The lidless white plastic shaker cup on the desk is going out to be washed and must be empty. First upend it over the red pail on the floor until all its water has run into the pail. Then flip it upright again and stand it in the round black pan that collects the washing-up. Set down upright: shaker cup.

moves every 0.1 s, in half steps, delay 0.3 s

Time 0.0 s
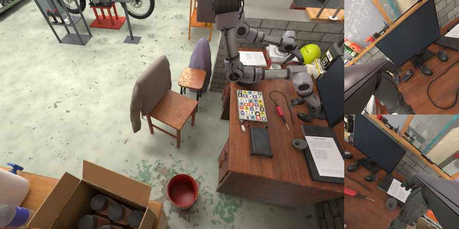C555 R677703402500600500598500479096t515488623i526605624m505606625r484606622l460602603e579663436 L710718509500600500402500521096t515512623i526395624m505394625r484394622l460398603e608657529

hold
R491508498499500502500 L501500508500498500500
R477520494499500504500 L504502521498496499500
R453538488498500509500 L505506538497492497500
R431552483496502515500 L507506555497490497500
R414562479496502517500 L507506570498486496500
R404568479495500519500 L509506584497482495500
R394568475495500522500 L508504592494482492500
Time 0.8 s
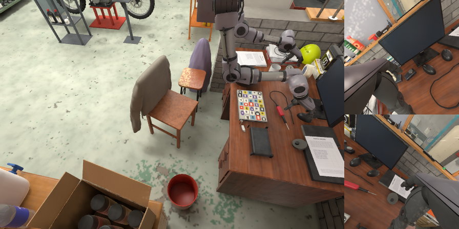C555 R670709400495600499598504479096t515488623i526605624m505606625r484606622l460602603e575664435 L711718515501600499401501517096t515512623i526395624m505394625r484394622l460398603e608658531

R390564480495500522500 L509500597492482491500
R388558479495500522500 L507494599491480492500
R387554480495498522500 L504490599489480491500
R386550479495498522500 L503484598489480488500
R383546479495498522500 L500478595486480489500
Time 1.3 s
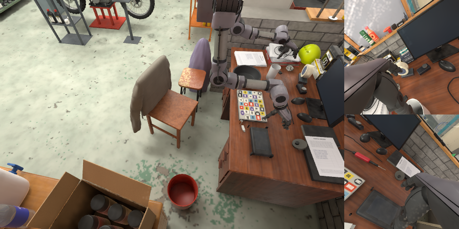C555 R642726394477597494595521478096t515488623i526605624m505606625r484606622l460602603e558667432 L714719538508600494400508501096t515512623i526395624m505394625r484394622l460398603e606662545

R381540481494498521500 L498470591480480486500
R383534482494498521500 L495462586477480484500
R379530484494496523500 L488456575471482484500
R377526483495496525500 L484454554467484486500
R377520483497496523500 L482454535465486487500
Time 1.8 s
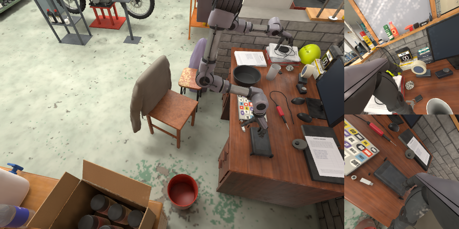C555 R610738389459591489590538478096t515488623i526605624m505606625r484606622l460602603e538665428 L714713563521596482403517480096t515512623i526395624m505394625r484394622l460398603e601664565

R376514484497494523500 L477456515462490490500
R376508484495494525500 L474460500461492491500
R375504486495494525500 L475462490461494494500
R373498485495492525500 L474468479460496496500
R375494486497492523500 L470470473461496497500
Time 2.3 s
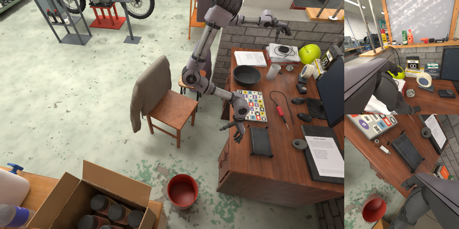C555 R576743384441579484581556480096t515488623i526605624m505606625r484606622l460602603e519658424 L710700572535583456409518462096t515512623i526395624m505394625r484394622l460398603e590662584

R379490487497492523500 L472474472464496499500
R388486486497492523500 L475478474469498500500
R409484491499494520500 L482484478474498500500
R434486493499496514500 L485488483482498500500
R463492495499498507500 L492494491489500501500
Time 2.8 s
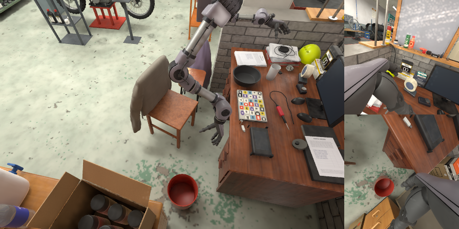C555 R543741380427564476568571483096t515488623i526605624m505606625r484606622l460602603e503647420 L703691565539563433411506454096t515512623i526395624m505394625r484394622l460398603e581661592

hold
L500500500
hold
hold
L500500500
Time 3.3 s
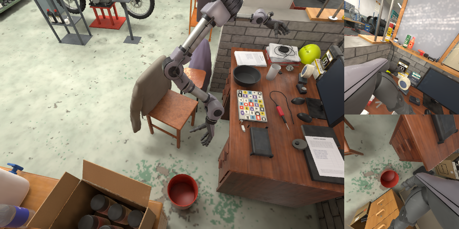C555 R530739379423558474562577484096t515488623i526605624m505606625r484606622l460602603e496640417 L700689562539554426412500453096t515512623i526395624m505394625r484394622l460398603e577660593

hold
R500506500e502508501 L500506500e500506500
R500516500e502518501 L500516500e500516500
R500528500e500528500 L500528500e500528500
R500536500e500538500 L500536500e500538500
R500544500e503546503 L500544500e501542498
R500550500e505548507 L500550500e500542497
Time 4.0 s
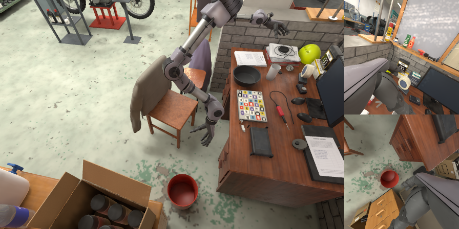C555 R530740379422558474562577484096t515488623i526605624m505606625r484606622l460602603e496641417 L700690562539555426412500453096t515512623i526395624m505394625r484394622l460398603e577661593

R500550500e505548507 L500550500e501542496
R500540500e502540501 L500540500e500540500
R500538500e498538499 L500538500e502540501
R498540499e500542500 L500540500e502542501
R498540499e498542499 L500540500e502542501
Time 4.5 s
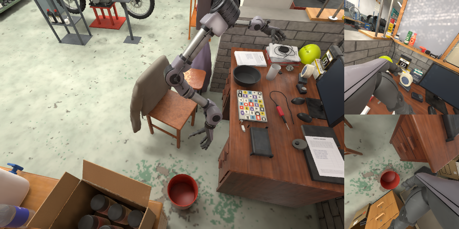C555 R531753379422558474562577484096t515488623i526605624m505606625r484606622l460602603e497653418 L700702562539554426412500453096t515512623i526395624m505394625r484394622l460398603e577672592

R500538500e500540500 L500540500e500540500
R500540500e500542500 L500540500e500540500
R500542500e502544501 L500542500e500542500
R500540500e500542500 L502540501e502542501
R500540500e500542500 L500540500e502540501
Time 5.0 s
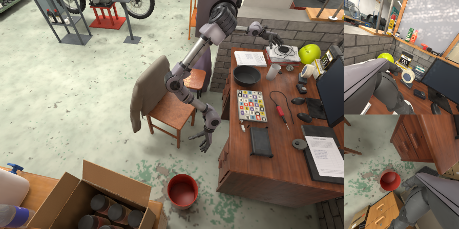C555 R530763379422558474562577484096t515488623i526605624m505606625r484606622l460602603e497664418 L700713562539555426412500453096t515512623i526395624m505394625r484394622l460398603e577683592

R500538500e500540500 L500538500e499540502
R500540500e500542500 L500540500e500542500
R500542500e502542501 L500542500e500542500
R500542500e500542500 L500542500e500542500
R500540500e500542500 L500540500e500542500
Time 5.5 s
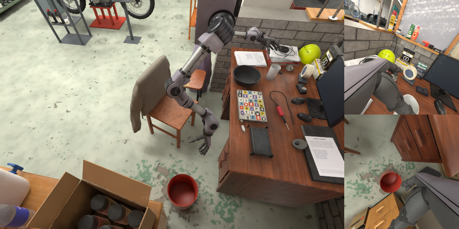C555 R530774379422558474562577484096t515488623i526605624m505606625r484606622l460602603e497675418 L700724562539554426412500453096t515512623i526395624m505394625r484394622l460398603e577694592

R500540500e500540500 L500540500e500540500
R500540500e500542500 L500540500e500540500
R500536500e498540499 L500538500e500540503
R500532500e494534495 L500532500e499540504
R500522500e495526493 L500522500e501530506
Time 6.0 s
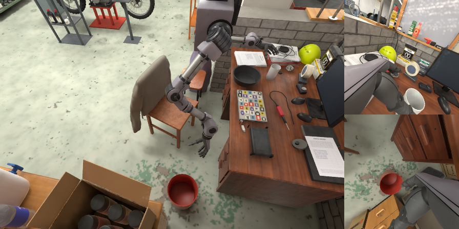C555 R530785379422558474562577484096t515488623i526605624m505606625r484606622l460602603e497686418 L700735562539555426412500453096t515512623i526395624m505394625r484394622l460398603e577705592

Re497512497 Le500516503
R500502500
hold
hold
hold
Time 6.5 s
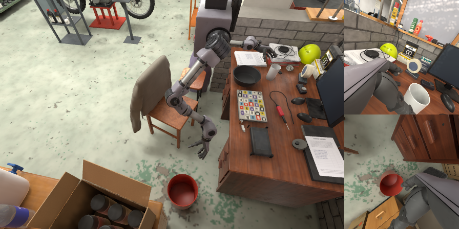C555 R530792379422558474562577484096t515488623i526605624m505606625r484606622l460602603e496693417 L700742562539555426412500453096t515512623i526395624m505394625r484394622l460398603e577713593

L507510488
L515522476t500499500i500501500m500501500r500502500l500501501
L524536458t500496501i500502501
L531546446t500499500i500501500r500501500
L535548438t500499501i500502501m500503500r500502500l500501501
L531542440t500498501i500503501m500502500l500499500
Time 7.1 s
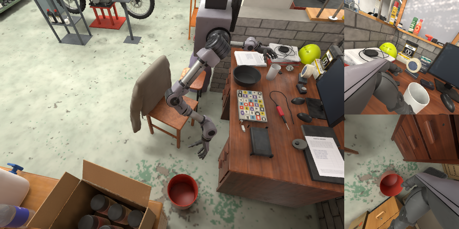C555 R530792379423558474562577484096t515488623i526605624m505606625r484606622l460602603e496693417 L702744560539554426412500453096t515512623i526395625m505394625r484394622l460398603e579715589

L524534452t500497501m500500501r500503500l500502501
L517524470t500496501m500501500r500501500
L509514486t500494500i500504500m500505500r500504500l501504502
Lt500492500i499507500m500509500r501507500l501506503
Lt500490500i499509500m500511500r501510500l501507503
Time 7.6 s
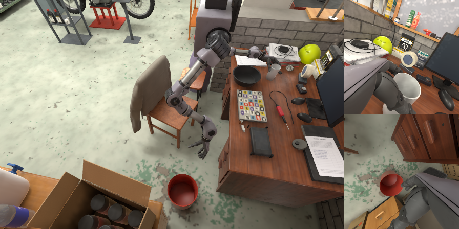C555 R530792379423558474562577484096t515488623i526605624m505606625r484606622l460602603e496693417 L709755545539554426412500453096t515508624i526398626m505396625r484397622l461400604e587719571

L500500500t500490500i499509500m500511500r501511500l502507503
Lt500490500i499509500m500511500r501511500l502508502
Lt500496500i499509500m500510500r501510500l502509502
Lt500502500i500497500m500505500r500505500
Lt500492500i500499500m500500499r500501500l500502500
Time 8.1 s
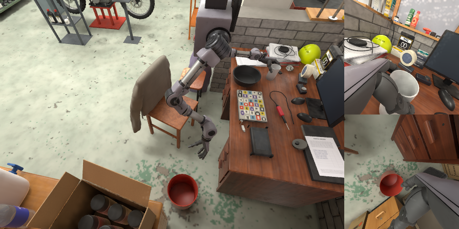C555 R530792379423558474562577484096t515488623i526605624m505606625r484606622l460602603e496693417 L711756543539555426412500453073t515496625i525409626m505408626r485408622l462408608e589720568

Lt501479499i500504500m500501499r500501500
Lt501470497i499512499m500503499r500502500
Lt501476497m500507499
Lt501476497i499512500m500510499l500502500
Li499511500
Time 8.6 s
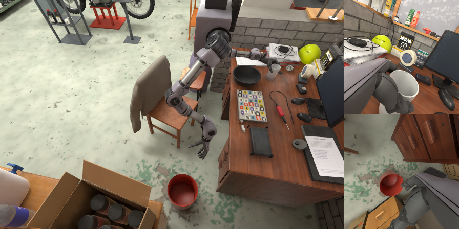C555 R530792379423558474562577484096t515488623i526605624m505606625r484606622l460602603e496693417 L711756543539555426412500453065t516492625i524412626m505412625r486413622l464416609e589720568

Lm500510499
L500498500
L499484502
L499464502
L500440503
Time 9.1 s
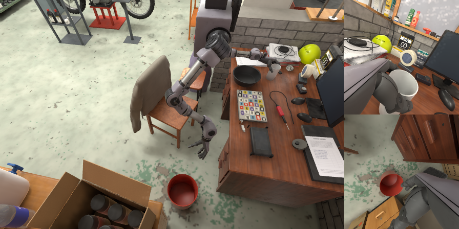C555 R530792379423558474562577484096t515488623i526605624m505606625r484606622l460602603e496693417 L711756543539555426412500453062t515490624i524414625m505412625r486412622l465418609e589720568

L497422503
L494402508500498500500
L488388511
L483382515500496500500
L478386521500496500500
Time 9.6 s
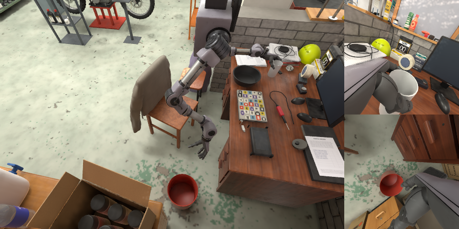C555 R530792379423558474562577484096t515488623i526605624m505606625r484606622l460602603e496693417 L710745543539555426412500453062t515490624i524414625m505412625r486412622l465418609e587719570

L470386527498496499500
L463394532498496499500
L461416535500494500500
L460434537500494500500
L462460534500496500500
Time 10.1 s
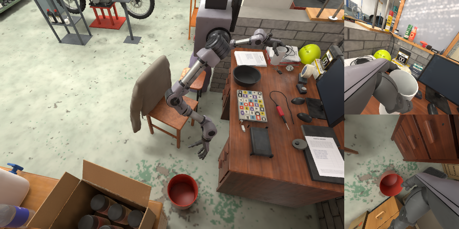C555 R530792379423558474562577484096t515488623i526605624m505606625r484606622l460602603e496693417 L705715548542554428414500450062t515490624i524414625m505412625r486412622l465418609e586717581

L470482524500498500500
L484494513
L495498503
hold
hold
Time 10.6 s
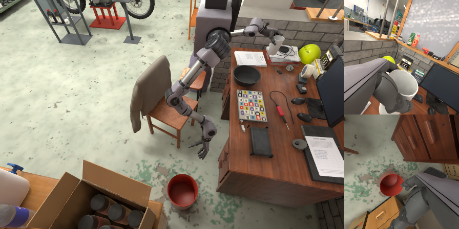C555 R530792379423558474562577484096t515488623i526605624m505606625r484606622l460602603e496693417 L695700557546555430416500446062t515490624i524414625m505412625r486412622l465418609e581708603

hold
B499497496
B497491489
B495483481
B493476473
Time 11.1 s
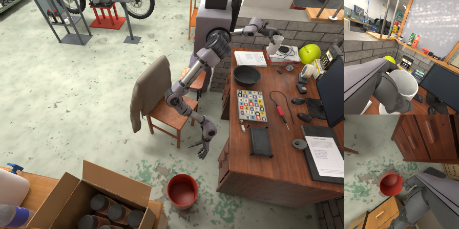C555 R530792379423558474562577484096t515488623i526605624m505606625r484606622l460602603e496693417 L694700558546555430416500446062t515490624i524414625m505412625r486412622l465418609e580706605

B491470465
B489464458
B487458451
B485453444
B483449439
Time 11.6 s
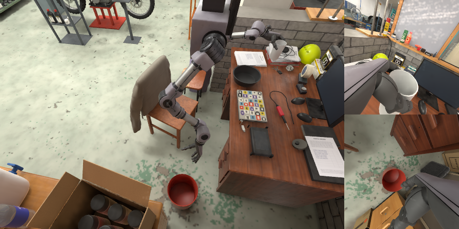C555 R516792372421558480561577480096t515488623i526605624m505606625r484606622l460602603e484693413 L694700538540555426412500452062t515490624i524414625m505412625r486412622l465418609e583706594

B482444435
B480440430
B479437425
B477434422
B477433421
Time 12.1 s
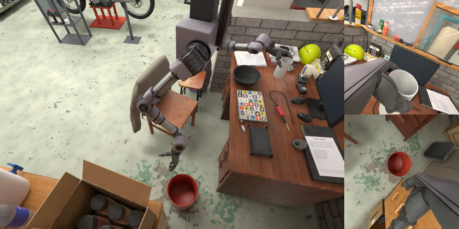C555 R475792361418558497555577467096t515488623i526605624m505606625r484606622l460602603e452693407 L683700485524555420404500472062t515490624i524414625m505412625r486412622l465418609e587707563

B476431418
B476431418
B476431418
B476431418
B476433419
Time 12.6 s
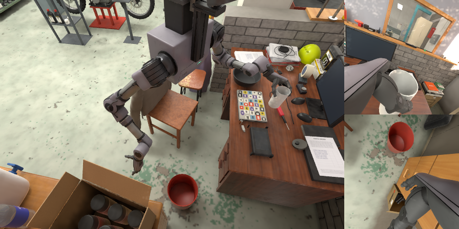C555 R415792359421558521543577453096t515488623i526605624m505606625r484606622l460602603e407693410 L650700418499555416400500501062t515490624i524414625m505412625r486412622l465418609e581707520

B477434421
B478437425
B480439429
B481443433
Lt503476497r500504500 B483448439
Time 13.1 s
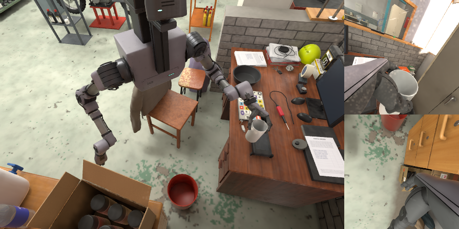C555 R355792376431558544527577442096t515488623i526605624m505606625r484606622l460602603e364693427 L598700362474555420405500530062t515490624i524414625m505412625r486412622l465418609e562707480

B485453444
B487458451
B489465459
B491470464
B493476471
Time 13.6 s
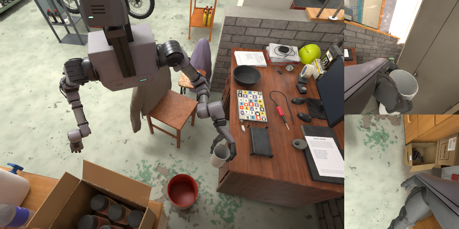C555 R313792402444558559513577437096t515488623i526605624m505606625r484606622l460602603e333693449 L545700330456555429415500553062t516490624i524414625m505412625r486412622l465418609e539707453

B495483480
B497490489
hold
Lt501476497i500511500
L503498500
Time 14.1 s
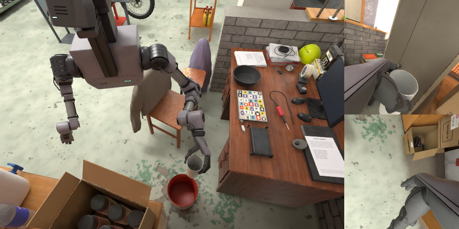C555 R294792419451558565505577436096t515488623i526605624m505606625r484606622l460602603e320693463 L516700319448555435422500562062t516490624i524414625m505412625r486413622l465418609e525707442

hold
hold
hold
hold
hold
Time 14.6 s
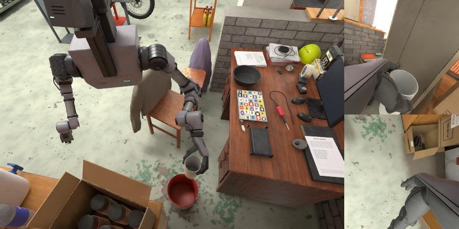C555 R294792419451558566504577436096t515488623i526605624m505606625r484606622l460602603e320693464 L515700319447555435422500563062t516490624i524414625m505412625r486413622l465418609e525706442

R500502500 L500500500
R500508500e500508500 L500506500e500506500
R500516500e500516500 L500516500e500516500
R500526500e499526502 L500526500e503528500
R500536500e499536502 L500536500e503536500
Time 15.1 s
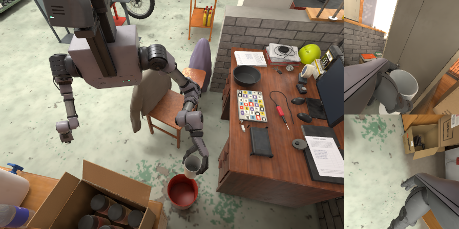C555 R294792419451558566504577436096t515488623i526605624m505606625r484606622l460602603e320693464 L515700319447555435422500563062t516490624i524414625m505412625r486413622l465418609e525706442

R500544500e500544500 L500544500e500544500
R500550500e504548498 L500550500e496546502
R500552500e507550498 L500552500e493546502
R500548500e504548498 L500548500e497544500
R500542500e500542500 L500542500e500542500
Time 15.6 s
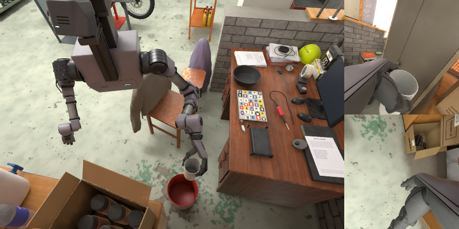C555 R294800419451558566504577436096t515488623i526605624m505606625r484606622l460602603e320701464 L515708319447555435422500563062t516490624i524414625m505412625r486413622l465418609e524714442

R500540500e500540500 L500540500e503540500
R500544500e500544500 L500544500t500476497i500511500e500542500
R500540500e499540502 L501540498e503540500
R500542500e500542500 L501542498e501542498
R500540500e500540500 L500538500e503540500
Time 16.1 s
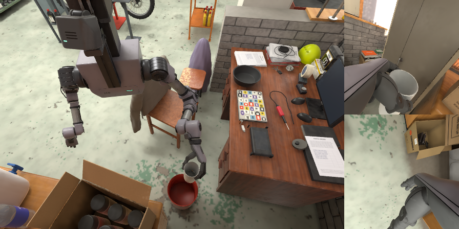C555 R294813419451558566504577436096t515488623i526605624m505606625r484606622l460602603e321713464 L515721319447554435422500563062t516490624i524414625m505412625r486413622l465418609e523726443

R501544498e500544500 L500542500e502542501
R500542500e500544500 L500542500e500542500
R500542500e500542500 L500542500e500542500
R500540500e500540500 L500540500t503477497i500511500e502540501
R500540500e499540502 L500538500e503540500
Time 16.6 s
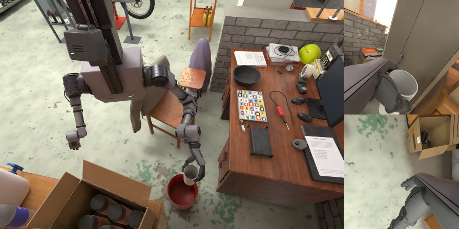C555 R294824419451558566504577436096t515488623i526605624m505606625r484606622l460602603e321725463 L515732319447554435422500563062t514490624i524414625m505412625r486412622l465418609e523737443

R500542500e500542500 L500542500e502542501
R500542500e500542500 L500542500e502542501
R500542500e500542500 L500542500e500542500
R500542500e500542500 L500540500e503540500
R500542500e500542500 L500542500e503542500
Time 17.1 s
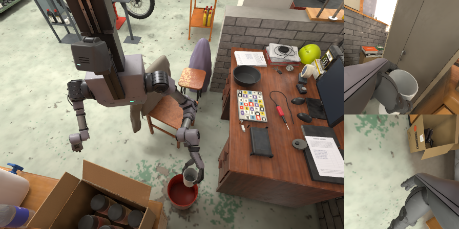C555 R294835420451558566504577436096t515488623i526605624m505606625r484606622l460602603e321736464 L515743319447554435422500563062t515490624i524414625m505412625r486412622l465418609e523749443

R501542498e500542500 L500540500e503542500
R500538500e497540500 L500538500e503540500
R500532500e493534502 L500532500e507538498
R500524500e492526504 L500522500e508530496
R500514500e496516502 L500512500e504518498
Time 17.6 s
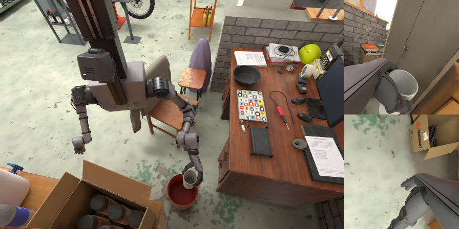C555 R294847419451558566504577436096t515488623i526605624m505606625r484606622l460602603e321747464 L515755319447555435422500563062t515490624i524414625m505412625r486412622l465418609e523760443

hold
hold
hold
hold
hold
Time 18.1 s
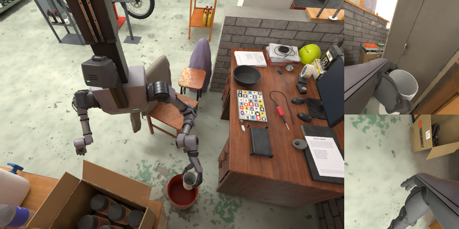C555 R294852420451558566504577436096t515488623i526605624m505606625r484606622l460602603e320753464 L515760319447554435422500563062t515490624i524414625m505412625r486412622l465418609e525766442

hold
hold
hold
hold
hold
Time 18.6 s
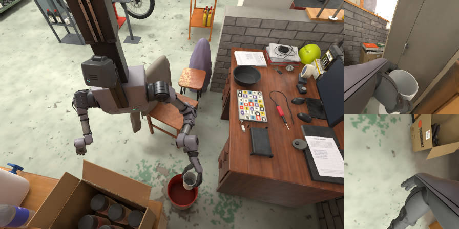C555 R294852420451558566504577436096t515488623i526605624m505606625r484606622l460602603e320753464 L515760319447555435422500563062t515490624i524414625m505413625r486412622l465418609e525766442

hold
hold
hold
hold
hold
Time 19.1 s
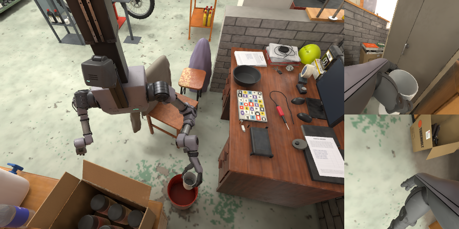C555 R294852419451558566504577436096t515488623i526605624m505606625r484606622l460602603e320753464 L515760319447555435422500563062t515490624i524414625m505413625r486412622l465418609e525766442

hold
hold
hold
hold
hold
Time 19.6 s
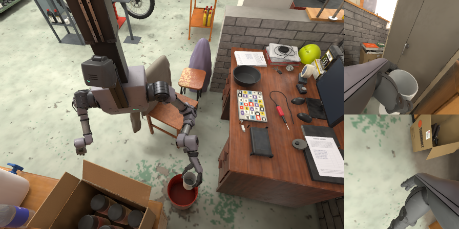C555 R294852419451558566504577436096t515488623i526605624m505606625r484606622l460602603e320753464 L515760319447555435422500563062t515490624i524414625m505413625r486412622l465418609e525766442

hold
hold
hold
hold
hold
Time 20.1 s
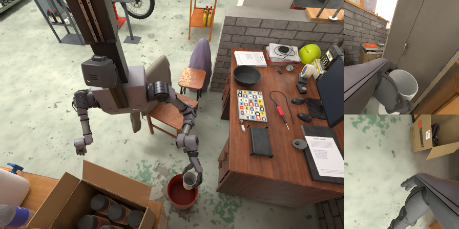C555 R294852419451558566504577436096t515488623i526605624m505606625r484606622l460602603e320753464 L515760319447555435422500563062t515490624i524414625m505413625r486412622l465418609e525766442

hold
hold
Lt501476497i500511500r499504499
Li500511500r499504499
Li500511500r499504499
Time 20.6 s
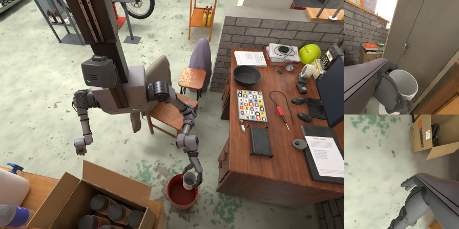C555 R294852419451558566504577436096t515488623i526605624m505606625r484606622l460602603e320753464 L515760319447555435422500563062t515490624i524414625m505413625r486412622l465418609e525766442

Li500511500r500505500
L503508505500502500500i500511500r500505500
L507524516500506500500i500511500r500505500
L513546531500510500500t502476497i500511500r500505500
L519570549500514500500i500511500r499505500
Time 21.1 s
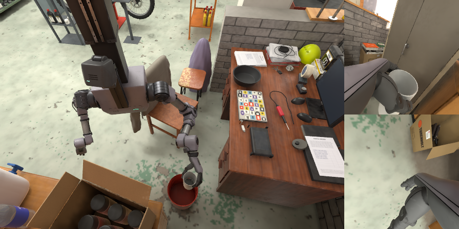C555 R294852419451558566504577436096t515488623i526605624m505606625r484606622l460602603e320753464 L515760319447555435422500563062t515490624i524414625m505413625r486412621l465418609e525766442

L524590563504518495500i500511500r499505500
L527602571507522488500i500511500r499505500
L527612568513522477500i500511500r499505500
L524618556518518465500i500511500r499505500
L518624541521512458500i500511500r499505500
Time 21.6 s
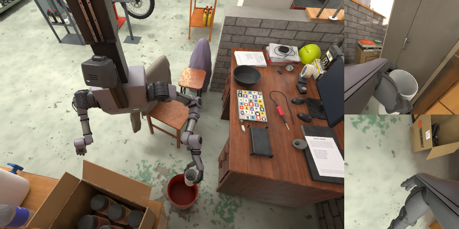C555 R294852420452558566504577436096t515488623i526605624m505606625r484606622l460602603e320753464 L518774329442556441429501571062t515490624i524414625m505413625r486413621l465418609e536753457

L510626529521508455500i500511500r499505500
L506630518519506454500i500511500r499505500
L502636510521504452500i500511500r499505500
L497636500522500451500t502476497i500511500r499505500
L493628497519500451500i500511500r499505500
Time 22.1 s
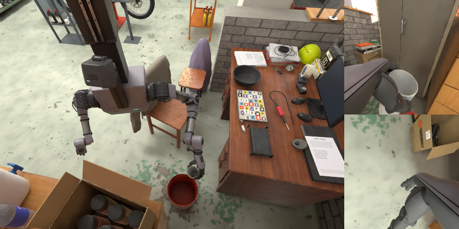C555 R294852420451558566504577436096t515488623i526605624m505606625r484606622l460602603e320753464 L525807343455580459441508581062t515490624i524414625m505413625r486413621l465418609e526758464

L493616497519500454500i500511500r499505500
L494600498517500457500i500511500r499505500
L495580496516500461500i500511500r499505500
L494560498514500467500i500511500r499505500
L493542497511500470500i500511500r499505500
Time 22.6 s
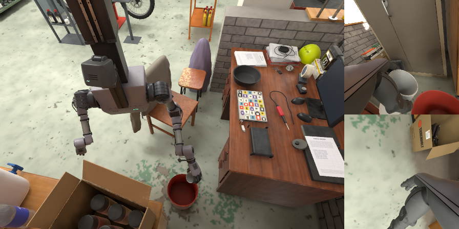C555 R294852419451558566504577436096t515488623i526605624m505606625r484606622l460602603e320753464 L526843345493597476448517584062t515490624i524414625m505413625r486413621l465418609e495777452

L493530497510500472500i500511500r499505500
L494520498510502472500i500511500r499504500
L494510495510502472500i500511500r499504500
L493504497511500473500i501511500r499504500
L491500495511500473500i501511500r499505500
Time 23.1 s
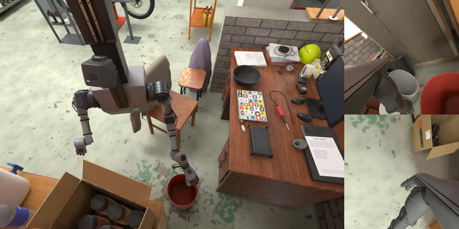C555 R294852419451558566504577436096t515488623i526605624m505606625r484606622l460602603e320753464 L525858345523597488454521586062t516490624i524414625m505413625r486413621l465418609e486780441

L491500495513500472500i501511500r499505500
L493502497513500472500i501511500r499505500
L491502495511500473500t501476497i501511500r499504500
L490502497511500473500i501511500r499504500
L488502496511500473500i501511500r499504500
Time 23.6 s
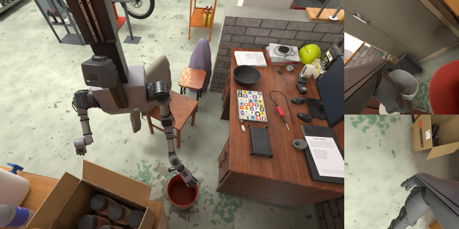C555 R294852419451558566504577436096t515488623i526605624m505606625r484606622l460602603e320753464 L523860344547588498460523589062t516490624i524414625m505413625r486413621l465418609e481781436

L487502494511500473500i501511500r499505500
L488500493511500473500i501511500r499505500
L487498494511500473500i501511500r499504500
L488492496511500473500i501511500r499504500
L487484494511502473500i501510500r499504500
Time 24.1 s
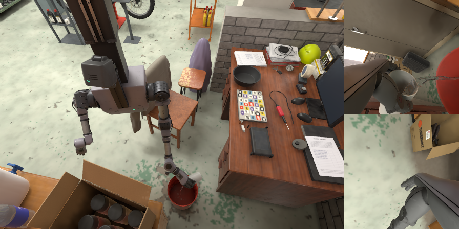C555 R294852420451558566504577436096t515488623i526605624m505606625r484606622l460602603e320753464 L521860343567574506466523591062t516490624i524414625m505413625r486413621l465418609e477781428

L487476494513500472500i501510500r499505500
L488466496512500469500t500476497i501511500r499505500
L487452494515500463500i501511500r499505500
L487438494517500460500i501510500r499504500
L487424494519500454500i501510500r499505500
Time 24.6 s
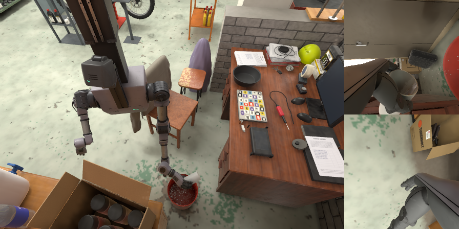C555 R294852420451558566504577436096t515488623i526605624m505606625r484606622l460602603e320753464 L519856342583554513472522594062t516490624i524414625m505413625r486413621l465418609e474781419

L488414496520500450500i501510500r499505500
L488414496522500448500t501476497i501510500r499505500
L491418495522500448500i501510500r499505500
L493432497520500450500i501510500r499505500
L495450496519500451500i501510500r499505500
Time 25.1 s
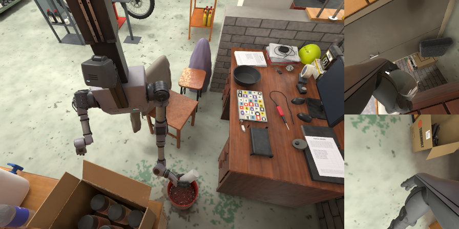C555 R294852419451558566504577436096t515488623i526605624m505606625r484606622l460602603e320753464 L516837341597515518480516597062t515490624i524414625m505413625r486413621l465418609e470780417

L497470497516500459500i501510500r499505500
L497486497511500470500i501510500r499505500
L497494497508500481500i501510500r499505500
Li501510500r499505500
Li501510500r499505500
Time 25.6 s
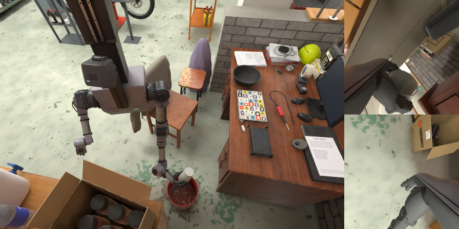C555 R294852419451558566504577436096t515488623i526605624m505606625r484606622l460602603e320753464 L513819340594469516485506599062t515490624i524414625m505413625r486413621l465418609e472780415

Li501510500r499505500
Li501510500r499505500
Li501510500r499505500
Li501510500r499505500
Li501510500r499505500
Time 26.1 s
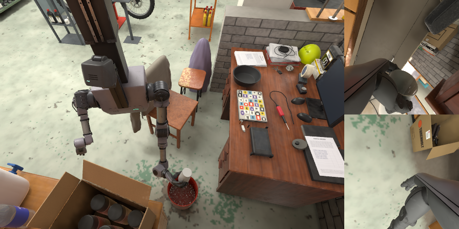C555 R294852420451558566504577436096t515488623i526605624m505606625r484606622l460602603e320753464 L513818339591460515485504599062t515490624i524414625m505413625r486413621l465418609e473779412

Li501510500r499505500
Li501510500r499505500
L502498501499498502500i501510500r499505500
L516490500491494505500i501510500r499505500
L533478501478490511500t502476497i501510500r499505500
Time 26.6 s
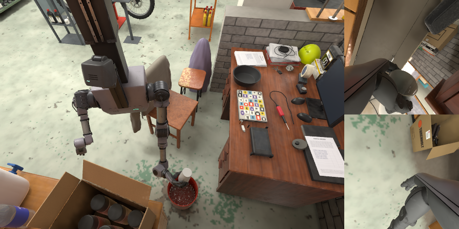C555 R294852419451558566504577436096t515488623i526605624m505606625r484606622l460602603e320753464 L513818339591461515485504599062t515490624i524414625m505413625r486413621l465418609e473779412

L554464500462482521500i501510500r499505500
L568454502450476526500i501510500r499505500
L571448501441476532500t501476497i501510500r499505500
L568450502437476534500i501510500r499505500
L560452502434478534500i501510500r499504500
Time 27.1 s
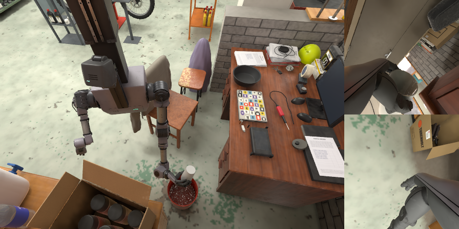C555 R294852420451558566504577436096t515488623i526605624m505606625r484606622l460602603e320753464 L519814340592472527477517596062t516490624i524414625m505413625r486413621l465418609e474779412

L555452499431480534500i501510500r499504500
L546456494434482534500i501510500r499504500
L542456490431484534500i501510500r499505500
L534456484431486534500i501510500r499505500
L528454479431488534500i501510500r499505500
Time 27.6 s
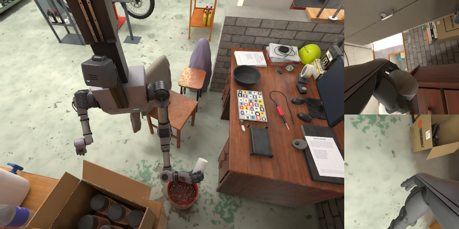C555 R294852419451558566504577436096t515488623i526605624m505606625r484606622l460602603e320753464 L536803341585523548448554566062t516490624i524414625m505413625r486413621l465418609e477779411

L518452471431492534500i501510500r499504500
L513446465431494534500i501510500r499504500
L507440459432496533500i501510500r499504500
L502432453432498533500t500476497i501510500r499505500
L493422448434500534500i501510500r499505500
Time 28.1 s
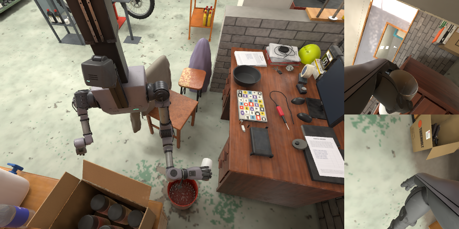C555 R294852419451558566504577436096t515488623i526605624m505606625r484606622l460602603e320753464 L544794336563573525422560520062t516490624i524414625m505413625r486413621l465418609e481778409

L489410444431502534500i501510500r499505500
L484394441432506533500t501476497i501510500r499505500
L480380440434510531500i501510500r499505500
L479372444437510526500i501510500r499505500
L479370450444510521500i501510500r499505500
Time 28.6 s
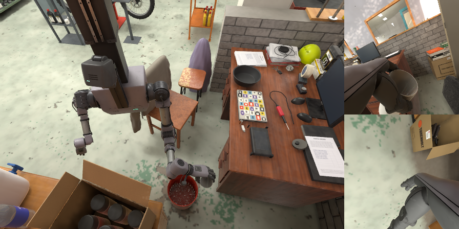C555 R294852419451558566504577436096t515488623i526605624m505606625r484606622l460602603e320753464 L543775321536589472407534488062t515490624i524414625m505413625r486413621l465418609e485776403

L483368458452510515500i501510500r499505500
L488376464460508508500i501510500r499505500
L495402475472506503500i501510500r499505500
L498432483483502502500t502476497i501510500r499505500
L501466493492500501500i501510500r499505500
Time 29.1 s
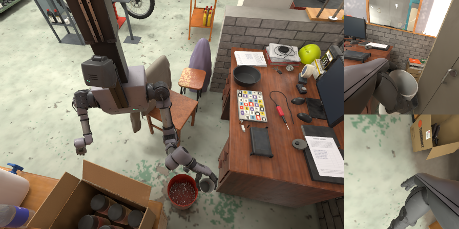C555 R294852420451558566504577436096t515488623i526605624m505606625r484606622l460602603e320753464 L536741305512566426401504487062t515490624i524414625m505413625r486413621l465418609e489770391

Li501510500r499505500
Li501510500r499505500
Li501510500r499505500
Li501510500r499505500
Li501510500r499505500
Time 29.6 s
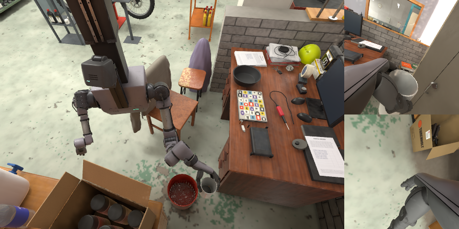C555 R294852419451558566504577436096t515488623i526605624m505606625r484606622l460602603e320753464 L535725301509554417401500489062t515490624i524414625m505413625r486413621l465418609e490765383

R500496500 L500496500i501510500r499505500
R500484500e500484500 L499484502i501510500r499505500e500484500
R500468500e501468498 L500466500i501510500r499505500e500466500
R500456500e500456500 L500454500i501510500r499505500e501456498
R501448498e493450502 L500448500i501510500r499505500e502452494
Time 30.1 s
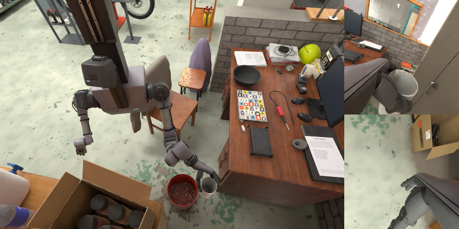C555 R294852419451558566504577436096t515488623i526605624m505606625r484606622l460602603e320753464 L535725301509554417401500489062t515490624i524414625m505413625r486413621l465418609e490765383

R500450500e493452502 L500450500i501510500r499505500e501454496
R499460502e501460498 L500460500i501510500r499505500e502458501
R500474500e511472496 L500476500i501510500r499505500e500468510
Li501510500r499505500
L500500500i501510500r499505500
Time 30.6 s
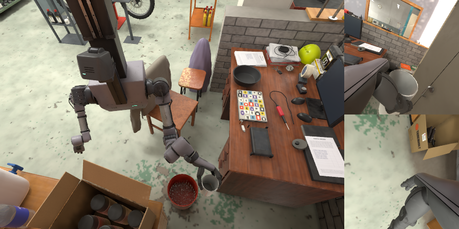C555 R294840419451558566505577436096t515488623i526605624m505606625r484606622l460602603e319742464 L535713301509554417401500489062t515490624i524414625m505413625r486413621l465418609e490755382

Li501510500r499505500
Li501510500r499505500
Li501510500r499505500
R500500500 Li501510500r499505500
Li501510500r499505500 B499502503
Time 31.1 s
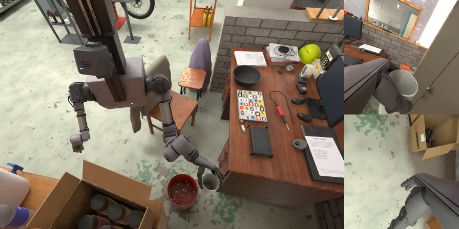C555 R294837420451558566504577436096t515488623i526605624m505606625r484606622l460602603e320738464 L535710301509555417401500489062t515490624i524414625m505413625r486413621l465418609e490751383

Li501510500r499505500 B496506510
Li501510500r499505500 B492513521
Li501510500r499505500 B488519531
Li501510500r499505500 B484525541
Li501510500r499505500 B481530550
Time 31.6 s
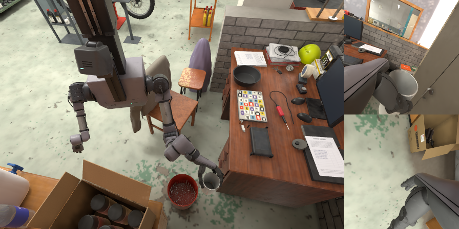C555 R294837418451558565505577436096t515488623i526605624m505606625r484606622l460602603e320738464 L537710303510554417401500488062t515490624i524414625m505413625r486413621l465418609e491751385

Li501510500r499505500 B478534558
Li501510500r499505500 B474538565
Li501510500r499505500 B472541570
Li501510500r498505500 B469544577
Li501510500r498505500 B467546581
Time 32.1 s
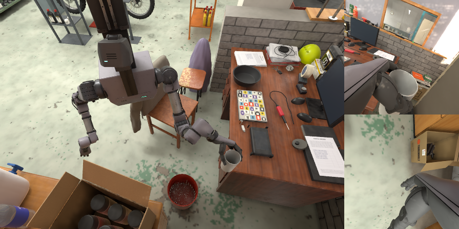C555 R312837409441558556515577438096t515488623i526605624m505606625r484606622l460602603e330738458 L570710334523554419404500472062t515490624i524414625m505413625r486413621l465418609e511751408

Li501510500r498505500 B467547581
Li501510500r498505500 B467548582
Li501510500r498505500 B467547580
Li501510500r498505500 B467546581
Li501510500r498505500 B469544576
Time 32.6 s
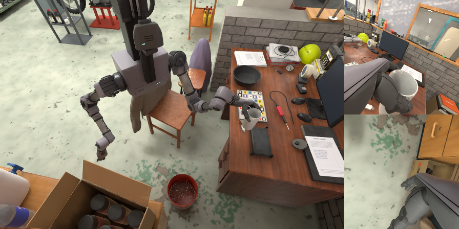C555 R344837400427558538532577444096t515488623i526605624m505606625r484606622l460602603e347738452 L613710400545554429416500447062t515490624i524414625m505413625r486413621l465418609e536751454

Li501510500r498505500 B472541571
Li501510500m499510498r498505500 B475537564
Li501510500m499510498r498505500 B477533558
Li501510500r498505500 B480529550
Li501510500r498505500 B485524539
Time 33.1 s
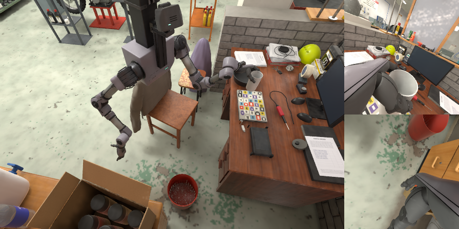C555 R377837401420558516547577456096t515488623i526605624m505606625r484606622l460602603e366738451 L635710477563554445434500425062t515490624i524414625m505413625r486413621l465418609e546751507

Lt502476497i501510500m499509499r498505500 B489518530
Li501510500m499509499r498505500 B493512521
Li501510500r498505500 B497506510
Li501510500r498504500
Li501510500r498504500
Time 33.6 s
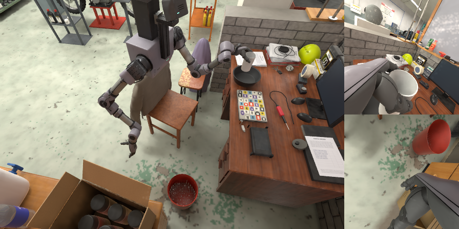C555 R397837406418558502553577465096t515488623i526605624m505606625r484606622l460602603e377738453 L638710524572554456448500415062t515490624i524414625m505413625r486413621l465418609e545751539

Li501510500r498505500
Li501510500r498505500
Li501510500r498505500
Li501510500r498504500
Li501510500r498504500
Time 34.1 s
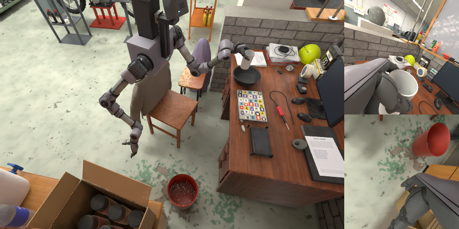C555 R399837405418558500554577465096t515488623i526605624m505606625r484606622l460602603e378738453 L638710528572554458450500414062t515490624i524414625m505413625r486413621l465418609e545751541

Li501510500m499510498r498505500
Li501510500m499510498r498505500
Li501510500r498505500
Li501510500m499509499r498504500
Li501510500m499509499r498504500
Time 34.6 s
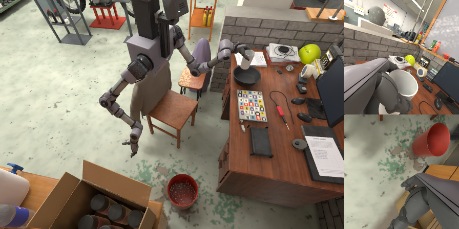C555 R399837406418558500554577465096t515488623i526605624m505606625r484606622l460602603e378738453 L638710529572554458450500414062t515490624i524414625m505413625r486413621l465418609e545751541

L502500501i501510500m499509499r498504500
L515506510i501510500r498505500
L533516519i501510500m499510498r498505500
L557528531i501510500m499510498r498504500
L569544538i502510500r498504500
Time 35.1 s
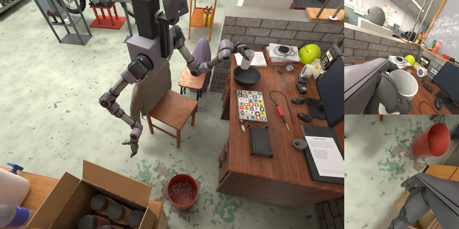C555 R399837406418558500554577465096t515488623i526605624m505606625r484606622l460602603e378738453 L638710529572554458450500414062t515490624i524414625m505413625r486413621l465418609e545751542

L562568538501500498500i502510500m499509499r498504500
L547592528i502510500m499509499r498505500
L526610516i502510500m499509499r498505500
L512612507i502510500r498504500
L503602503t501476497i502510500m499510498r498504500
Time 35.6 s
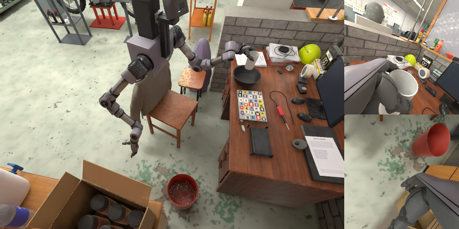C555 R399837406418558500554577465096t515488623i526605624m505606625r484606622l460602603e378738453 L652720537573554458449501414062t515490624i524414625m505413625r486413621l465418609e548750557

L500586500i502510500m499510498r498504500
L500566500i502510500r498505500
L500548500i502510500m499509499r498505500
L500534500502500501500i502510500m499509499r498505500
L500528500i502510500m499509499r498504500
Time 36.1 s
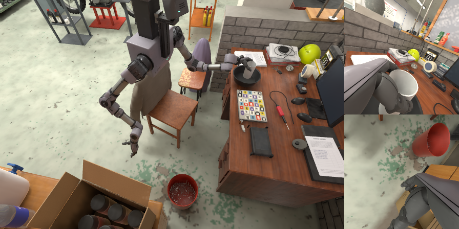C555 R399837406418558500554577465096t515488623i526605624m505606625r484606622l460602603e378738453 L656747539573554458450501414062t515490624i524414625m505413625r486413621l465418609e539756563

L500516500i502510500m499510498r498504500
Li502510500m499510498r498505500
L500502500500500500500i502510500m499510498r498505500
Li502510500m499509499r498504500
Li502510500m499509499r498504500
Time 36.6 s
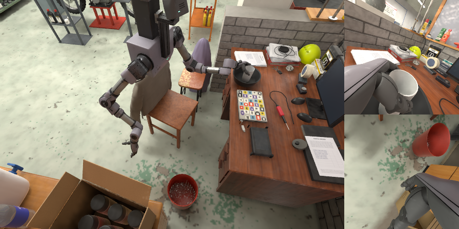C555 R399837406418558500554577465096t515488623i526605624m505606625r484606622l460602603e378738453 L656756539573555458449501414062t515490624i524414625m505413625r486413621l465418609e536758564

Lt501477497i501509500m499509499r499504500
Lt500489499i501505500m500504499r499502500
Lt500501500i500500501m500501500r500500501
Li500499500m500499500r500499500l500499500
Lr500499500
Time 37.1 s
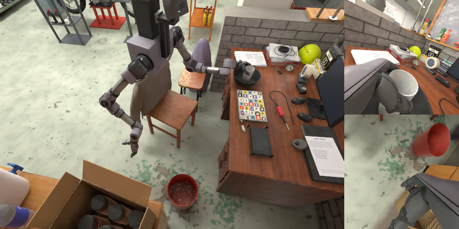C555 R399837406418558500554577465096t515488623i526605624m505606625r484606622l460602603e378738453 L656756539573555458449501414062t516490624i524414625m505413625r486413621l465418609e536758564

Lt500499500i500499500m500499500r500499500l500498500
Lt500501500m500498500r500498500l500498500
Lt500505500i500495500m500495500r500495500l499497500
Lt499510500i501491500m500492500r499492500l498493499
Lt499511500i501489499m500491500r499491500l498492498
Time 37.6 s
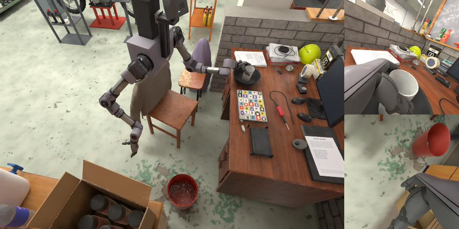C555 R399837406418558500554577465096t515488623i526605624m505606625r484606622l460602603e378738453 L656756539573555458449501414066t516493624i524412625m505411625r485412621l464417609e536758563

Lt500507500i501494500m500494500r500495500l499494498
Lt500503500i500499500m500498500l499495498
hold
L491490505t500503500i500498500m500497500r500497500l499493497
L480476512t500506499i501495499m500493500r499494500l498493497
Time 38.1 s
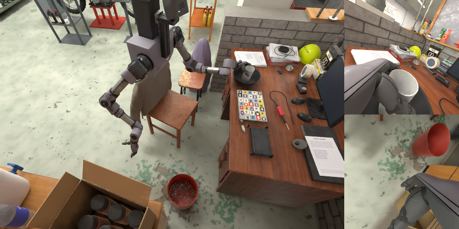C555 R399837406418558500554577465096t515488623i526605624m505606625r484606622l460602603e378738453 L656756539573555458449501414088t515504624i525401625m505402625r485402621l463408608e536758563

L464454522t500507499i501494499m500492500l499494497
L448432532m500495500r500495500
L438418535i500497499r500497500
L439414533i500499500
L449420528
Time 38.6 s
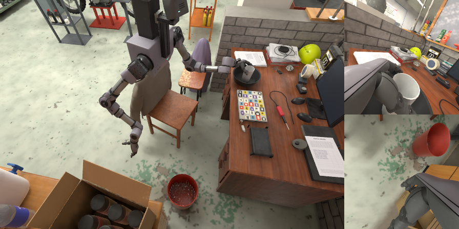C555 R399837406418558500554577465096t515488623i526605624m505606625r484606622l460602603e378738453 L652751541573555458450501414096t515510624i526397625m505396625r484397621l461401605e534758567

L465442521
L481466510
L493486505
hold
L500500500
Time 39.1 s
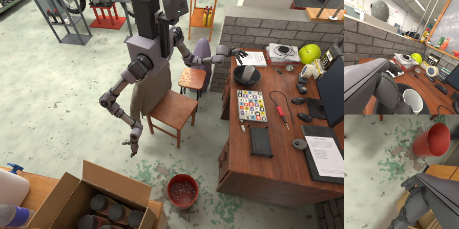C555 R399837406418558500554577465096t515488623i526605624m505606625r484606622l460602603e378738453 L638731549573555458450501414096t515512623i526394624m505394625r484394621l460398603e534756580

hold
hold
hold
hold
hold
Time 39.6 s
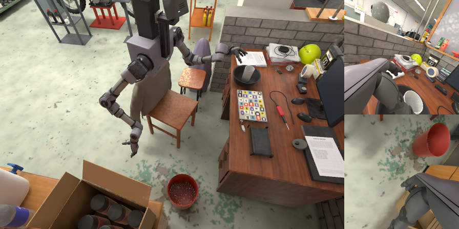C555 R399837406418558500554577465096t515488623i526605624m505606625r484606622l460602603e378738453 L637729550573555458449501414096t515512623i526395624m505394625r484394621l460398603e535755581

hold
hold
hold
hold
hold
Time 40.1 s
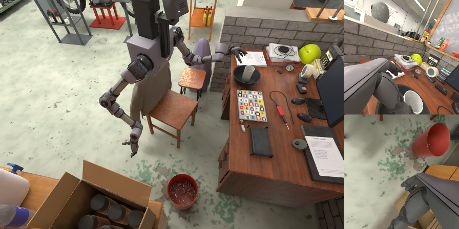C555 R399837406418558500554577465096t515488623i526605624m505606625r484606622l460602603e378738453 L637729550573555458449501414096t515512623i526395624m505394625r484394621l460398603e535755581

hold
hold
hold
hold
hold
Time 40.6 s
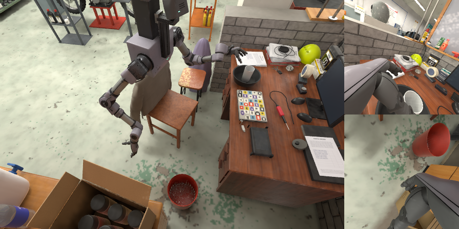C555 R399837406418558500554577465096t515488623i526605624m505606625r484606622l460602603e378738453 L637729550573555458449501414096t515512623i526395624m505394625r484394621l460398603e535755581

hold
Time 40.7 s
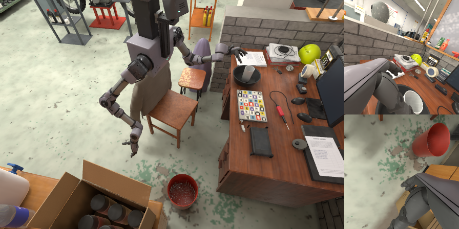C555 R399837406418558500554577465096t515488623i526605624m505606625r484606622l460602603e378738453 L637729550573555458449501414096t515512623i526395624m505394625r484394621l460398603e535755581

hold
hold
hold
hold
hold
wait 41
done
